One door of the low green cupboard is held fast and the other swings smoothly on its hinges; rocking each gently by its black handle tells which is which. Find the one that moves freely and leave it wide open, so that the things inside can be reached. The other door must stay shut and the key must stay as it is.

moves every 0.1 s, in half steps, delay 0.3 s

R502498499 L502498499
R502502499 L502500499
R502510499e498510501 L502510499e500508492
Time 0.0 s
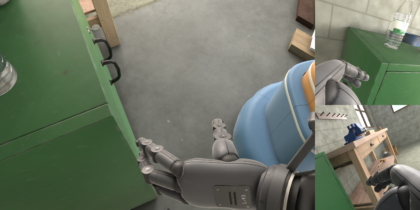C563 R543621411413543475466485593096t517487622i529606624m506607625r482607621e661593433 L501595282469560574594506534096t517513622i529394624m506393625r482393621e603612260

R502520499e498518501 L501520502e500520485
R500528500e498526501 L501530502e499530484
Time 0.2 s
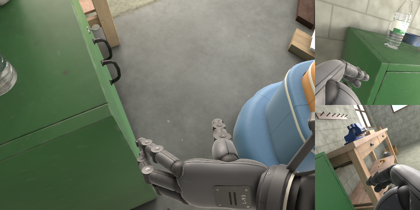C563 R543621411414544475466485593096t517487622i529606624m506607625r482607621e661593433 L501595282469560574594506534096t517513622i529394624m506393625r482393621e603612260

R501536502500500500500e498530499 L500536500500500500500e500538485
R502546501e495532497 L502546499e502542487
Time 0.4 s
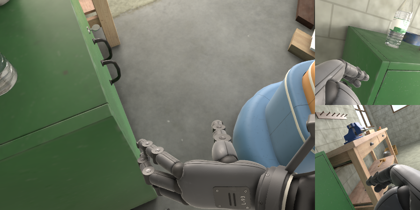C563 R543623411414544475466485593096t517487622i529606624m506607625r482607621e661593433 L501597282469560574594506534096t517513622i529394623m506393625r482393621e603613259

R502550499e495534497 L502550499e505542488
R502546499500500500500e495532497 L502546499500500500500e503542489
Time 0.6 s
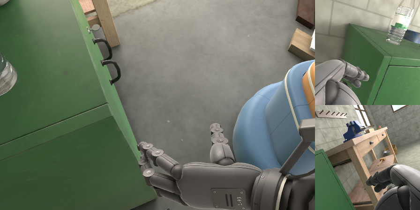C563 R543627411414544475466485593096t517487622i529606624m506607625r482607621e661596433 L500601282469560574594506534096t517513622i529394623m506393625r482393621e603616258

R502540499e495530497 L502542499e499542490
R500538500e496530499 L502540499e497542490
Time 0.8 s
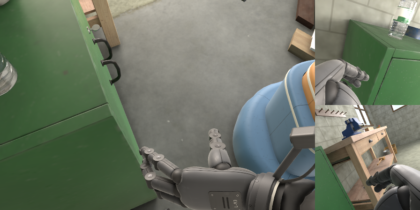C563 R543633411414544475466485593096t517487622i529606624m506607625r482607621e660599433 L500607282470560574594505534096t517513622i529394623m506393625r482393621e604621256

R500540500e495530497 L502538499e497542490
R502540501500500500500e495530497 L501540502e497542490
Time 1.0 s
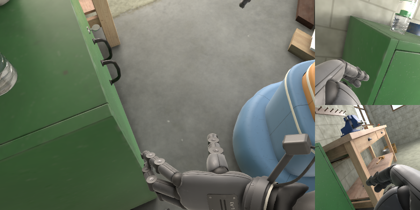C563 R543638411414544475466485593096t517487622i529606624m506607625r482607621e660603433 L500612282470560574594505535096t517513622i529394623m506393625r482393621e604625255

R502540501e495530497 L502540501e498542492
R502542499e495530497 L502540499e500542492
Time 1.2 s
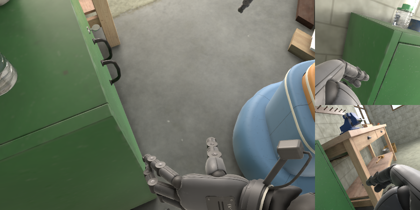C563 R543643411414544475466485593096t517487622i529606624m506607625r482607621e660606433 L500617282470561574594505534096t517513622i529394624m506393625r482393621e604630254

R502542499e493530498 L502540499e499540490
R502542501e493528498 L502540501e499540490
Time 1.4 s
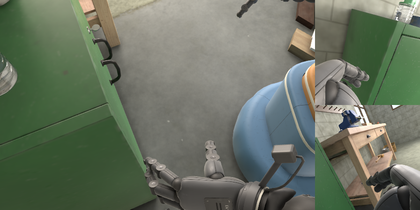C563 R543648411414544475466485593096t517487622i529606624m506607625r482607621e659609432 L500622282470560574594505534096t517513622i529394624m506393625r482393621e604635253

R502536501e495526497 L501536502e495540491
R500536500e494526495 L500536500e495540491
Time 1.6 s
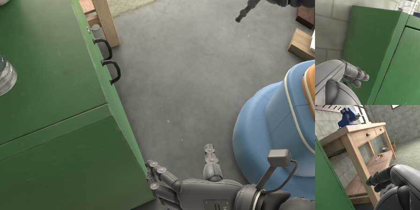C563 R543652411414544475465485593096t517487622i529606624m506607625r482607621e659613432 L500627282470561574594505535096t517513622i529394623m506393625r482393621e605639252

R500540500e493528496 L502538499e498540492
R502538501e493528496 L502538499e499538490
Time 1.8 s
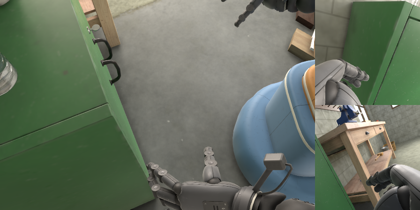C563 R543657411414544475465485593096t517487622i529606624m506607625r482607621e658615432 L500631282470560574594505535096t517513622i529394624m506393625r482393621e605644251

R502538501e493526496 L502536499e499538490
R502538499e493526496 L502538499e499538490
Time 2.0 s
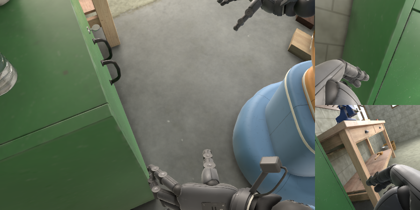C563 R543661411414544475465485593096t517487622i529606624m506607625r482607621e658618432 L500636282470560574594505535096t517513622i529394623m506393625r482393621e604648250

R502540499e492526494 L502538501e501538489
R500538500e492526494 L502536501e500536487
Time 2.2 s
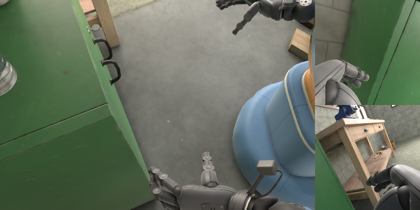C563 R543666411414544475466485593096t517487622i529606624m506607625r482607621e657621431 L500640282470561574594505534096t517513622i529394623m506393625r482393621e605652249

R500532500e494522493 L502530501e498534486
R502524499e496518493 L502522499e493532483
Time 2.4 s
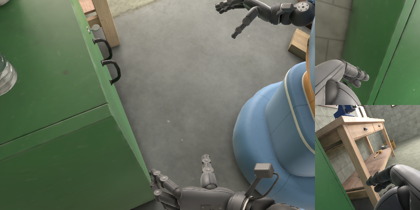C563 R543671411414544475466485593096t517487622i529606624m506607625r482607621e656624431 L500645282470560574594505535096t517513622i529394623m506393625r482393621e605657248

R502514501499500502500e500512492 L502510499501500502500e496520485
Re502506491 Le499506490
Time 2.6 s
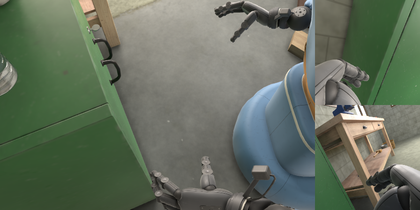C563 R543675411414544475466485593096t517487622i529606624m506607625r482607621e655626430 L500649282470560574594505535096t517513622i529394623m506393625r482393621e605660247

hold
L502500501
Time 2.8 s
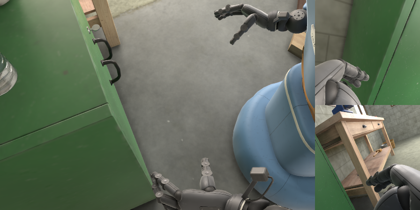C563 R543677411414544475466485593096t517487622i529606624m506607625r482607621e655628430 L500651282469560574594505535096t517513622i529394624m506393625r482393621e605664245

hold
hold
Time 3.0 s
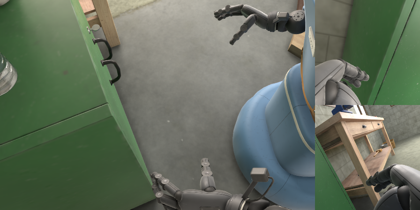C563 R543677411413543475466485593096t517487622i529606624m506607625r482607621e655628429 L500651282469560574594506535096t517513622i529394623m506393625r482393621e604665244

L498500513498502494500t500498501i500502501m500503500r500503500
L492500529496504487500t500492502i499508501m500508500r501508500
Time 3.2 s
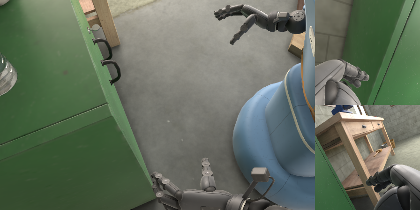C563 R543677411413543475466485593096t517487622i529606624m506607625r482607621e655628429 L501651282469560574594506535096t517513622i529394624m506393625r482393621e605665244

L486502544492506479500t500489501i499511501m500512500r501512500
L481504556491506476500t500489501i499512500m500512500r501512500
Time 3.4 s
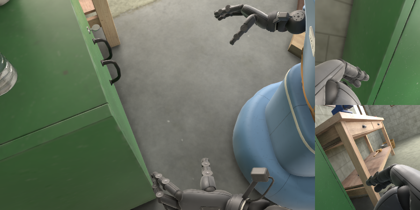C563 R543677411413543475466485593096t517487622i529606624m506607625r482607621e655628429 L501651283470560574594505534096t517513622i529394624m506393625r482393621e605665244

R502498499 L477506571492502471500t500488500i499511500m500512500r501512500
L477506584493494469500t500488500i499512500m500512500r501512500
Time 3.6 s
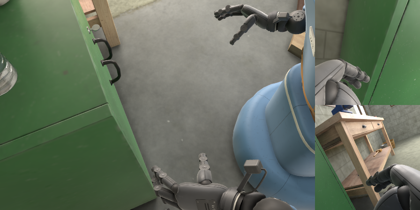C563 R543677411413543475466485593096t517487622i529606624m506607625r482607621e655628429 L500651285473562573594502533096t517510623i529397624m506396625r482397621e600665243

L474508591493488469500t500488500i499512500m500512500r501512500
L471508594496482472500t500489500i499512500m500512500r501512500
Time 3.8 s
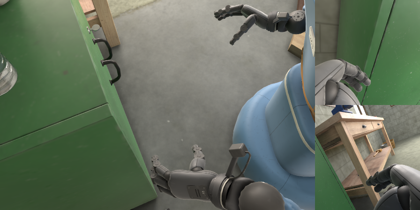C563 R543677411413543475466485593096t517487622i529606624m506607625r482607621e655628429 L497653293483568571595492531077t517500624i528407625m506406625r483407621e591665244

L470510596497478476500t500489500i499506500m500510500r501510500e416494575
L470510598498476480500i500505500m500505500r500505500e419480551
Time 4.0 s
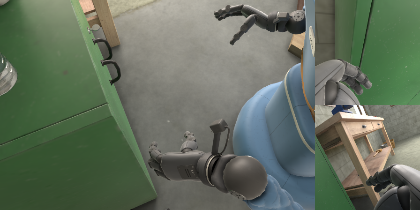C563 R543677411413543475466485593096t517487622i529606624m506607625r482607621e655628429 L495654303489572569592481534062t517493624i527415625m506414625r484414621e579666248

L470512596500474485500t500498500i500503500m500503500r500503500e423470535
L469512594500472492500t500502500i500501500e429468535
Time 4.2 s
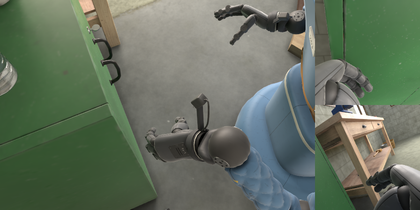C563 R543677411413543475466485593096t517487622i529606624m506607625r482607621e655628429 L491655313491573567587472541049t517486624i526422625m506421625r485422621e568666257

L467514595499470498500t500495499i500504499m500503499e435466540
L465514594499470504500t500498500i500501500m500501500e438462545
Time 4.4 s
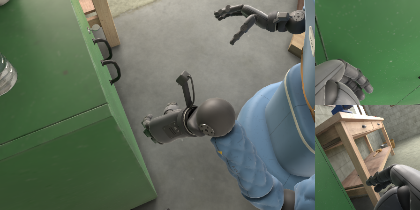C563 R543677411413543475466485593096t517487622i529606624m506607625r482607621e655628429 L488657324490575566580466550041t517481624i526424625m506425625r485425621e559664263

L466514585499470511500t500495500i500503500m500501500e451468554
L467514574496470516500t500501500i500499500m500499500e472480567
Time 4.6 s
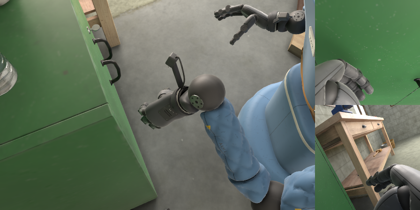C563 R543678411413543475466485593096t517487622i529606624m506607625r482607621e655628429 L484659334485575564573465558041t517483624i526425625m506426625r485426621e551661267

L469512565494472521500e482484568
L470510555492474523500i500499500e476474555
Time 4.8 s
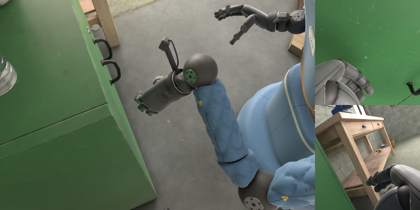C563 R543677411413543475466485593096t517487622i529606624m506607625r482607621e655628429 L479660344476575561567467567036t517479623i526427624m506427624r485426621e544656272

L473510543491476526500e471468544
L475508534491478526500e475468543
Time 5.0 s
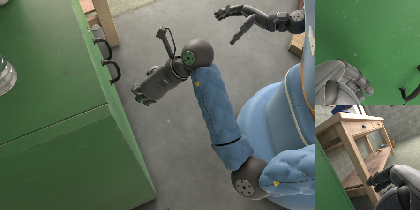C563 R543678411413543475466485593096t517487622i529606624m506607625r482607621e655628429 L475662352465575556561473575036t517479624i526427624m506426624r485426621e541654280

L479508527490482524500e479470542
L481506520490484522500e482470537
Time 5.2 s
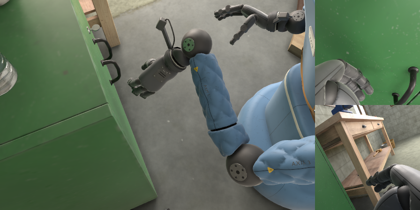C563 R543678411413543475466485593096t517487622i529606624m506607625r482607621e655628429 L471664357453573550555481581038t517480623i526426624m506426624r485426621e538651286

L487504512492488517500e488476531
L492502507493492512500e492484523
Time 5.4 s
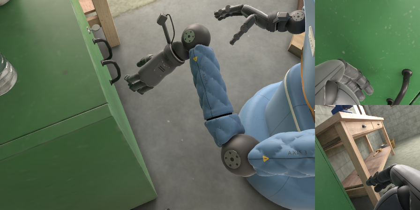C563 R543678411413543475466485593096t517487622i529606624m506607625r482607621e655628429 L468665361442569543550489586038t517480623i526426625m506426624r485426621e535648291

L497500503
hold
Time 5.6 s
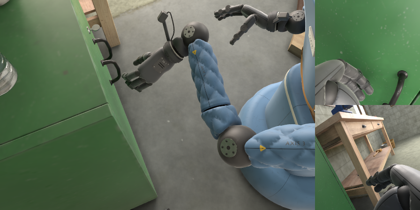C563 R543678411413543475466486593096t517487622i529606624m506607625r482607621e655628429 L466666363434566536546496589038t517480623i526426625m506426624r485426621e533644295

hold
hold
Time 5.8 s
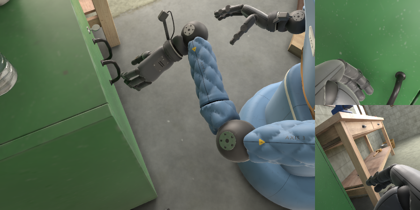C563 R543678411413543475466486593096t517487622i529606624m506607625r482607621e655628429 L465666363431564533544500590038t517480623i526426625m506426624r485426621e533642297

L502496499500498500500
hold
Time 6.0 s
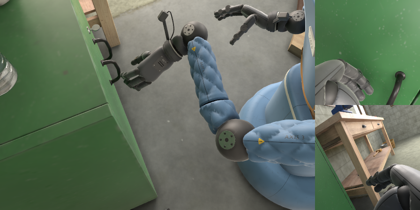C563 R543678411413543475466485593096t517487622i529606624m506607625r482607621e655628429 L465666363431564533544500590038t517480623i526426625m506426624r485426621e532642298

L492500502t500495500i500504500m500504500r500505500e495492504
L479504506e486478508
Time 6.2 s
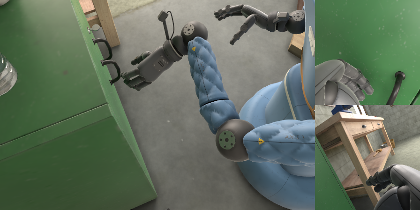C563 R543678411413543475466485593096t517487622i529606624m506607625r482607621e655628429 L465666363431564533544500590038t517480623i526426625m506426624r485426621e532642298

L468504511i500505500m500504500r500505500e482468518
L463504515t500496500i500505500m500504500r500505500e484466525
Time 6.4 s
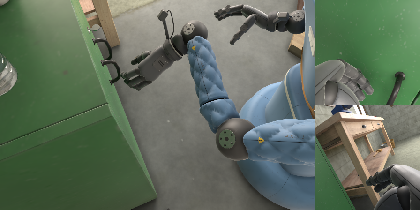C563 R543678411413543475466486593096t517487622i529606624m506607625r482607621e655628429 L465666363431564533543500590038t517480623i526427625m506426624r485426621e532642298

L465506514i500504500m500504500r500505500e489470528
L470504513t500497500i500505500m500504500r500505500
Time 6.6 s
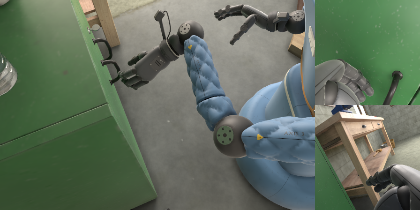C563 R543678411413543475466485593096t517487622i529606624m506607625r482607621e655628429 L462667364431564533543500590032t517477623i526429625m506429624r485429621e531640299

L480500510t500496500i500505500m500504500r500505500
Li500505500m500504500r500505500
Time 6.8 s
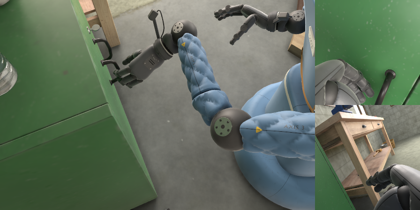C563 R543678411413543475466485593096t517487622i529606624m506607625r482607621e655628429 L457668366431564533543500590026t517475623i525433625m506431624r486433621e529636302

Lt500496500i500505500m500504500r500505500
L501498498t500496500i500505500m500504500r500505500
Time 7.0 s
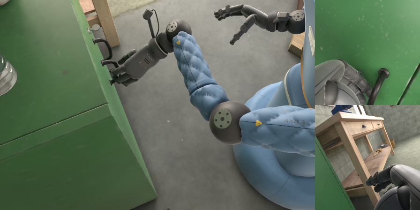C563 R543678411413543475466485593096t517487622i529606624m506607625r482607621e655628429 L454669368431564533543500590022t517473623i525435625m506434624r486436621e529634305

Lt500496500i500505500m500504500r500505500
Lt500496500i500505500m500504500r500506500
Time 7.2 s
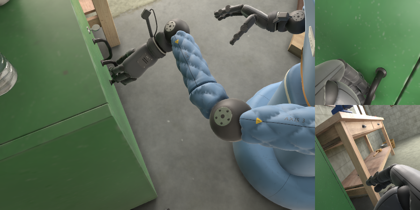C563 R543678411413543475466485593096t517487622i529606624m506607625r482607621e655628429 L453669368431564533543500590017t517471623i525438625m506436624r486439621e529633306

Lt500496500i500505500m500504500r501506500
Lt500496500i500505500m500499500
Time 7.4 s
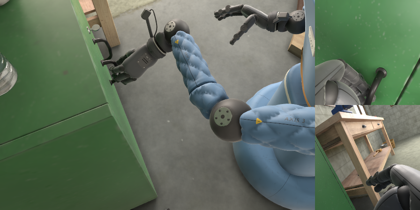C563 R543678411413543475466485593096t517487622i529606624m506607625r482607621e655628429 L453669368431564533543500590012t517468623i525441625m506439624r486442621e529633306

Lt500496500m500499500
L502494499t500494498i500505498m500502499r500502500
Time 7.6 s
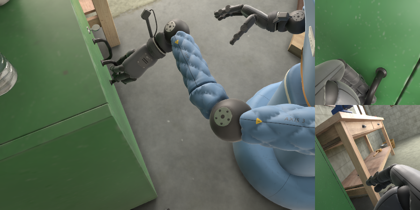C563 R543678411413543475466486593096t517487622i529606624m506607625r482607621e655628429 L453669368431564533543500590007t517466623i524444625m506441624r487445621e529633306

Lt502480492i499513494m500507498
L501494498t504468484i498520490m500511496
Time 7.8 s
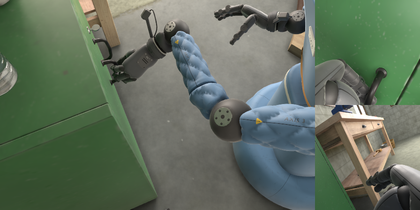C563 R543678411413543475466485593096t517487622i529606624m506607625r482607621e655628429 L453669368431564533543500590005t517465624i524446625m506441624r487448621e529633306

Lt505465481i498521489m500511495
Lt505465481m500511495r500502499
L503492497
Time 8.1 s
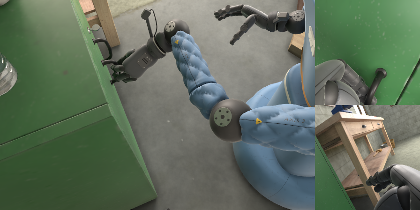C563 R543678411414543475466486593096t517487622i529606624m506607625r482607621e655628429 L453669368431565533543500590001t517462623i524448624m506442624r487449621e529633306

L508492498
L512494499502502501500
L512494499502504501500
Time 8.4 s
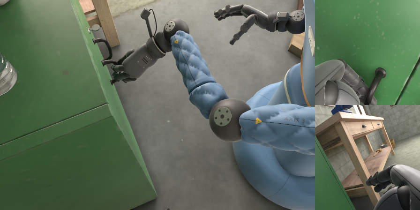C563 R543678411413543475466486593096t517487622i529606624m506607625r482607621e655628429 L453669368431565533543500590000t517462623i524449624m506443624r487449621e529633306

L512494499501504502500
L510494499
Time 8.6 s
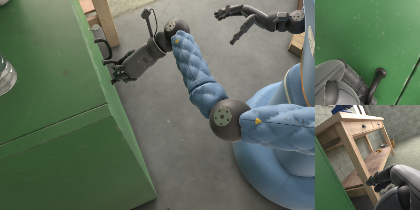C563 R543678411414543475466486593096t517487622i529606624m506607625r482607621e655628429 L454669368432565533543500590000t517462623i524449624m506443624r487449621e529633306

hold
hold
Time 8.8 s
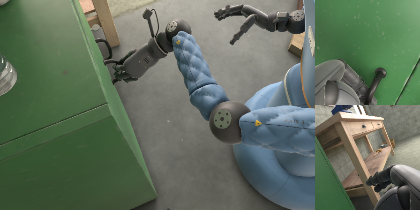C563 R543678411413543475466486593096t517487622i529606624m506607625r482607621e655628429 L455669369432565534545500589000t517462623i524449624m506443624r487449621e529634305

L510494499502504501500
L516494499503510503500
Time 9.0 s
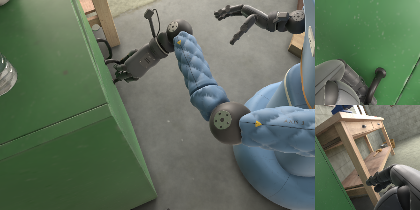C563 R543678411413543475466486593096t517487622i529606624m506607625r482607621e655628429 L455669369432565534545500589000t517461623i524449624m506443624r487449621e529634304

L525494499501516504500
L529494500501520502500
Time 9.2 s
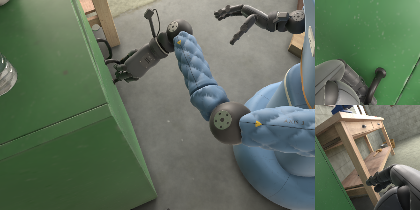C563 R543678411414543475466486593096t517487622i529606624m506607625r482607621e655628429 L455669369432565534545500589000t517461623i524449624m506443624r487449621e529634304

L534494501502524501500e492508452
L540494501503528503500
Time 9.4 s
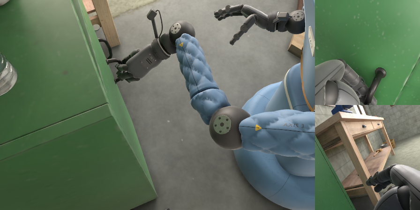C563 R543678411414543475466486593096t517487622i529606624m506607625r482607621e655628429 L457669369434565538550500587000t517462623i524449624m506443624r487449621e529635302

L548494501503532503500
L552494499503536503500
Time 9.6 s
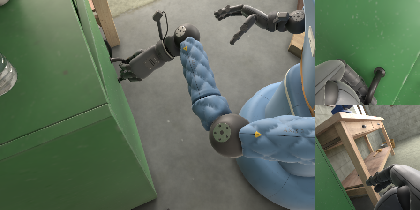C563 R543678411413543475466486593096t517487622i529606624m506607625r482607621e655628429 L459669370436565541555500584000t517462623i524449624m506443624r487449621e528637298

L555494496503538503500e497504432
L557494496502538501500t504465481i498519491m500511495e497500434
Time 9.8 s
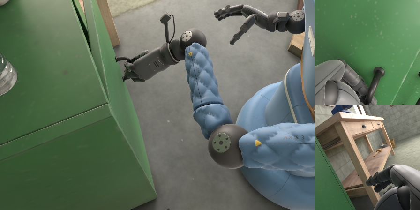C563 R543678411413543475466486593096t517487622i529606624m506607625r482607621e655628429 L465669370442564550565500576000t518462623i524449624m506443624r487450621e528637293

L558494493502536501500e500498435
L560494491505536503500e502498435
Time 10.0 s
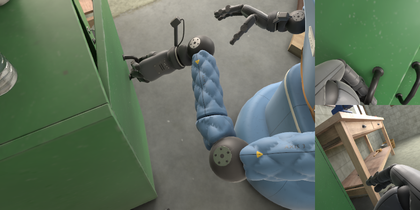C563 R543678411413543475466486593096t517487622i529606624m506607625r482607621e655628429 L471669371449564558575500566000t518462623i524449624m506443624r487450620e528639286

L561494488505538503500e503494432
L563494486502538501500
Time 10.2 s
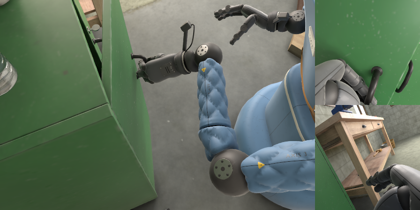C563 R543678411413543475466486593096t517487622i529606624m506607625r482607621e655628429 L477669371457564564583500556000t518462623i524449624m506444624r487451620e527639279

L566494483502538501500
L567494478504538501500e511486430
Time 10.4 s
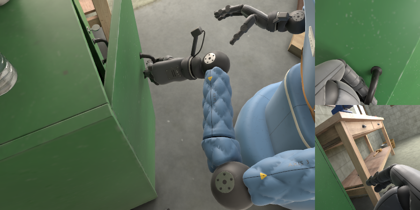C563 R543678411413543475466486593096t517487622i529606624m506607625r482607621e655628429 L484669370466563570590500544000t518462623i524449624m506444624r487451620e527638273

L569494473504538501500e512480428
L572494469504538501500e514480427
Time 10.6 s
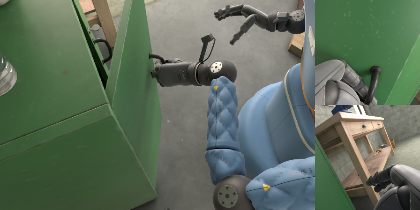C563 R543678411413543475466485593096t517487622i529606624m506607625r482607621e655628429 L491669369476563574595500531000t519462623i524449624m506444624r487451620e528638266

L576494461504538501500e519478424
L579494456504538501500t502465481m500509496r500499501e525474422
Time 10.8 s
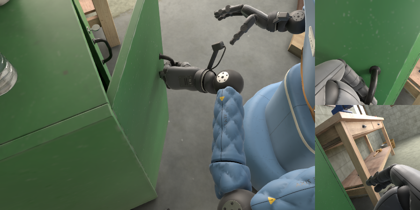C563 R543678411413543475466485593096t517487622i529606624m506607625r482607621e655628429 L499669367486562577598500518000t519462623i524449624m506444623r487452620e529636259

L579494448506536498500e532472418
L578494440506536498500e539468418
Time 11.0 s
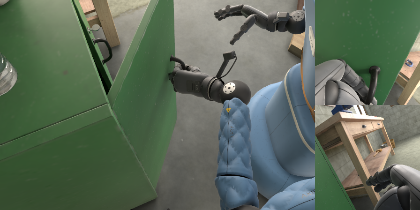C563 R543678411414543475466486593096t517487622i529606624m506607625r482607621e655628429 L507669363497562579600500504000t519462623i524449624m506444623r487452620e530634251

L577494434506532498500e546466416
L571496429506528498500
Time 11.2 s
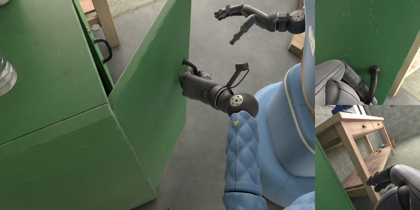C563 R543677411413543475466485593096t517487622i529606624m506607625r482607621e655628429 L516669358507561579600501490000t519462623i524449624m506444623r487452620e533632243

L567496424506526498500
L562496419505522496500t501464480r500498502
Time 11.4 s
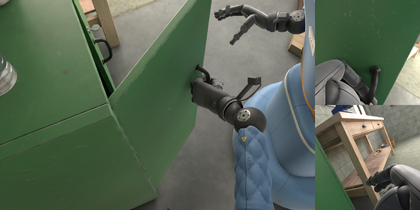C563 R543678411413543475466485593096t517487622i529606624m506607625r482607621e655628429 L524669351517560578598500478000t519463623i524449624m506444623r487452620e536628235

L556496415505516496500
L550496415505514496500
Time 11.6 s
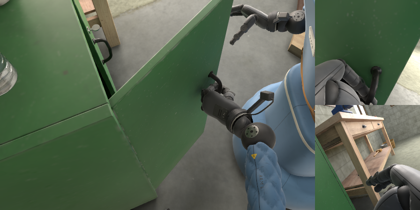C563 R543677411413543475466485593096t517487622i529606624m506607625r482607621e655628429 L532669343525560576595501469000t519463623i524449624m506444623r487452619e542625226

L541496419505510496500
L533496426505506496500
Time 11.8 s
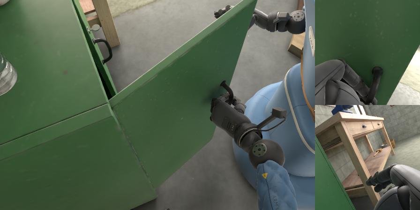C563 R543678411413543475466485593096t517487622i529606624m506607625r482607621e655628429 L538669334531559575592500462000t518463623i524449624m506444624r487451620e550621217

L525498436
L518498449507502494500
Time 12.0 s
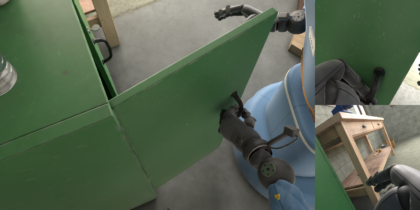C563 R543677411413543475466485593096t517487622i529606624m506607625r482607621e655628429 L543669325534559573591501458000t518463623i524449624m506444624r487450620e559616210

L512498463
L509498474
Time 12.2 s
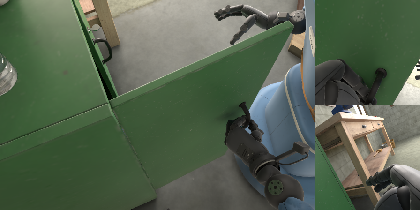C563 R543677411413543475466485593096t517487622i529606624m506607625r482607621e655628429 L546669317535559573590501456000t518462623i524448625m506444624r487450620e568611205

L506498486
hold
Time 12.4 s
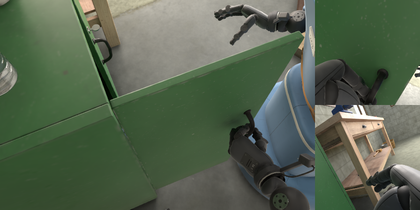C563 R543677411413543475466485593096t517487622i529606624m506607625r482607621e655628429 L548669313535558573590501456000t517462623i524448625m506443624r487449620e574607202

Lt502465481i498521489m500511494
hold
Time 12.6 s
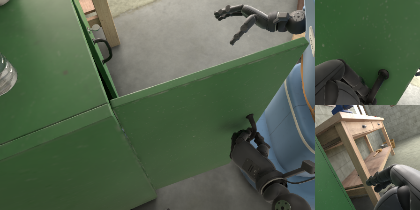C563 R543678411413543475466485593096t517487622i529606624m506607625r482607621e655628429 L548669309536558573590501456000t517462623i524448625m506443624r487449620e577605201

Lt501473488i499516493m500509496
L504498499t500490497i500505498m500503499r500500501
L505498494t500501500i500499500m500499500r500499500
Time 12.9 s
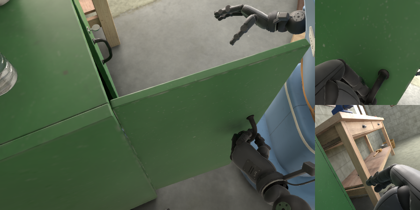C563 R543678411413543475466485593096t517487622i529606624m506607625r482607621e655628429 L548669309536558573590501456000t517462623i524448625m506443624r487449620e578605201

L504498493t500501500i500499500m500499500r500498500
L505498494t500502500i500499500m500498500r500498500
L505498494t500502500i500499500m500498500r500497500
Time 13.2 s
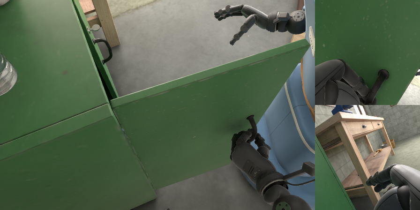C563 R543678411414543475466485593096t517487622i529606624m506607625r482607621e655628429 L548669309536558573590501456001t517463623i524447625m506443624r487449620e578604201

L505498494t500505500i501493500m500495500r499492501
L503498495t500510500i501487498m500489499r499485501
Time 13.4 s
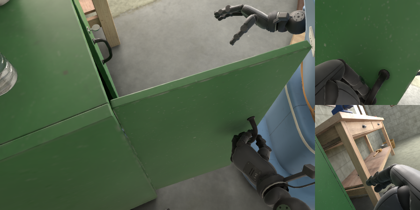C563 R543678411413543475466485593096t517487622i529606624m506607625r482607621e655628429 L549669308536557574590501456005t517464623i524445625m506441625r487448620e579604201

L500498494t500514500i502480498m500484499r498480500
L497498488t499517500i502481499m500483500r498481500
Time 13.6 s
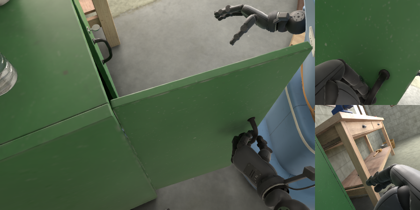C563 R543677411413543475466485593096t517487622i529606624m506607625r482607621e655628429 L549669307536556574590500456006t517465623i524444625m506440625r487447620e580604200

L492496481t499518500i502483500m500483500r498482500
L488492472t500514500i501488501r499487500
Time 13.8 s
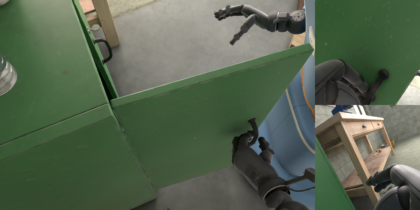C563 R543677411413543475466485593096t517487622i529606624m506607625r482607621e655628429 L549668307537556575590500456016t517469623i525439625m506436625r486440621e580604200

L481488464m500495500e526486495
L476486455m500499500e536492496
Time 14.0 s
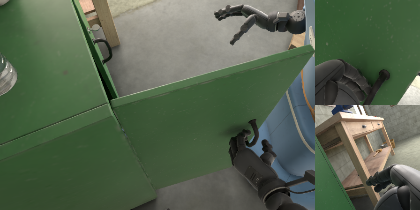C563 R543677411413543475466485593096t517487622i529606624m506607625r482607621e655628429 L549668306537555575590500456032t517476624i526429624m506427624r485430621e581603200

L476486445
L476486445
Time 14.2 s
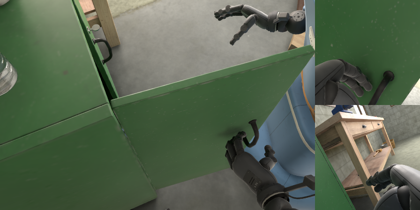C563 R543677411413543475466485593096t517487622i529606624m506607625r482607621e655628429 L548668302537555575590500456057t517489624i527417624m506415624r484417621e583601200

L475484451
L481488462
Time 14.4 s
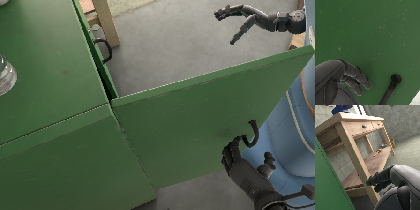C563 R543677411413543475466485593096t517487622i529606624m506607625r482607621e655628429 L545667298537556575590500456062t517492624i527414625m506414624r484414621e587600199

L485490471
L494494485
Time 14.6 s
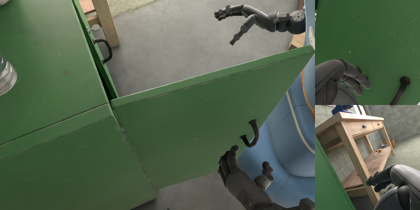C563 R543677411413543475466485593096t517487622i529606624m506607625r482607621e655628429 L542665291537556575590500456063t517493624i527414625m506414624r484414621e591599199

hold
hold
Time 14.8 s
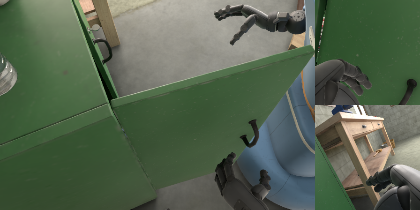C563 R543677411413543475466485593096t517487622i529606624m506607625r482607621e655628429 L540664287537556575590500456063t517493624i527414625m506414624r484414621e593598199

hold
hold
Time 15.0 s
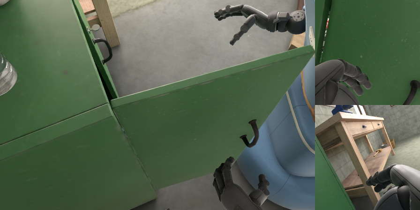C563 R543677411413543475466485593096t517487622i529606624m506607625r482607621e655628429 L539664285537555575590500456063t517493624i527414625m506414624r484414621e594598199

hold
L501498504
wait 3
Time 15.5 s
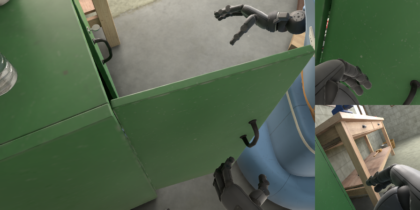C563 R543677411413543475466485593096t517487622i529606624m506607625r482607621e655628429 L539664285537556575590500456063t517493624i527414625m506414624r484414621e594598198

hold
hold
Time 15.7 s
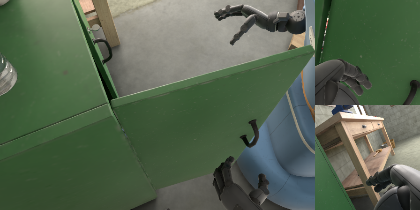C563 R543677411413543475466485593096t517487622i529606624m506607625r482607621e655628429 L539664285537555575590500456063t517493624i527414625m506414624r484414621e593598199

hold
hold
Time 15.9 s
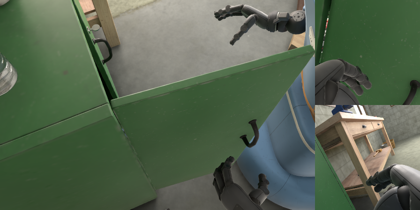C563 R543677411413543475466485593096t517487622i529606624m506607625r482607621e655628429 L539664285537555575590500456063t517493624i527414625m506414624r484414621e593598199

hold
hold
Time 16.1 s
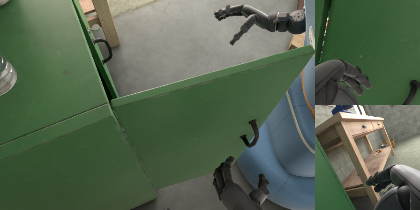C563 R543677411413543475466485593096t517487622i529606624m506607625r482607621e655628429 L539664285537555575590500456063t517493624i527414625m506414624r484414621e593598199

hold
hold
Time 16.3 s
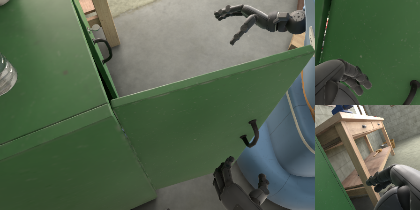C563 R543677411413543475466485593096t517487622i529606624m506607625r482607621e655628429 L539664285537555575590500456063t517493624i527414625m506414624r484414621e593598199

done
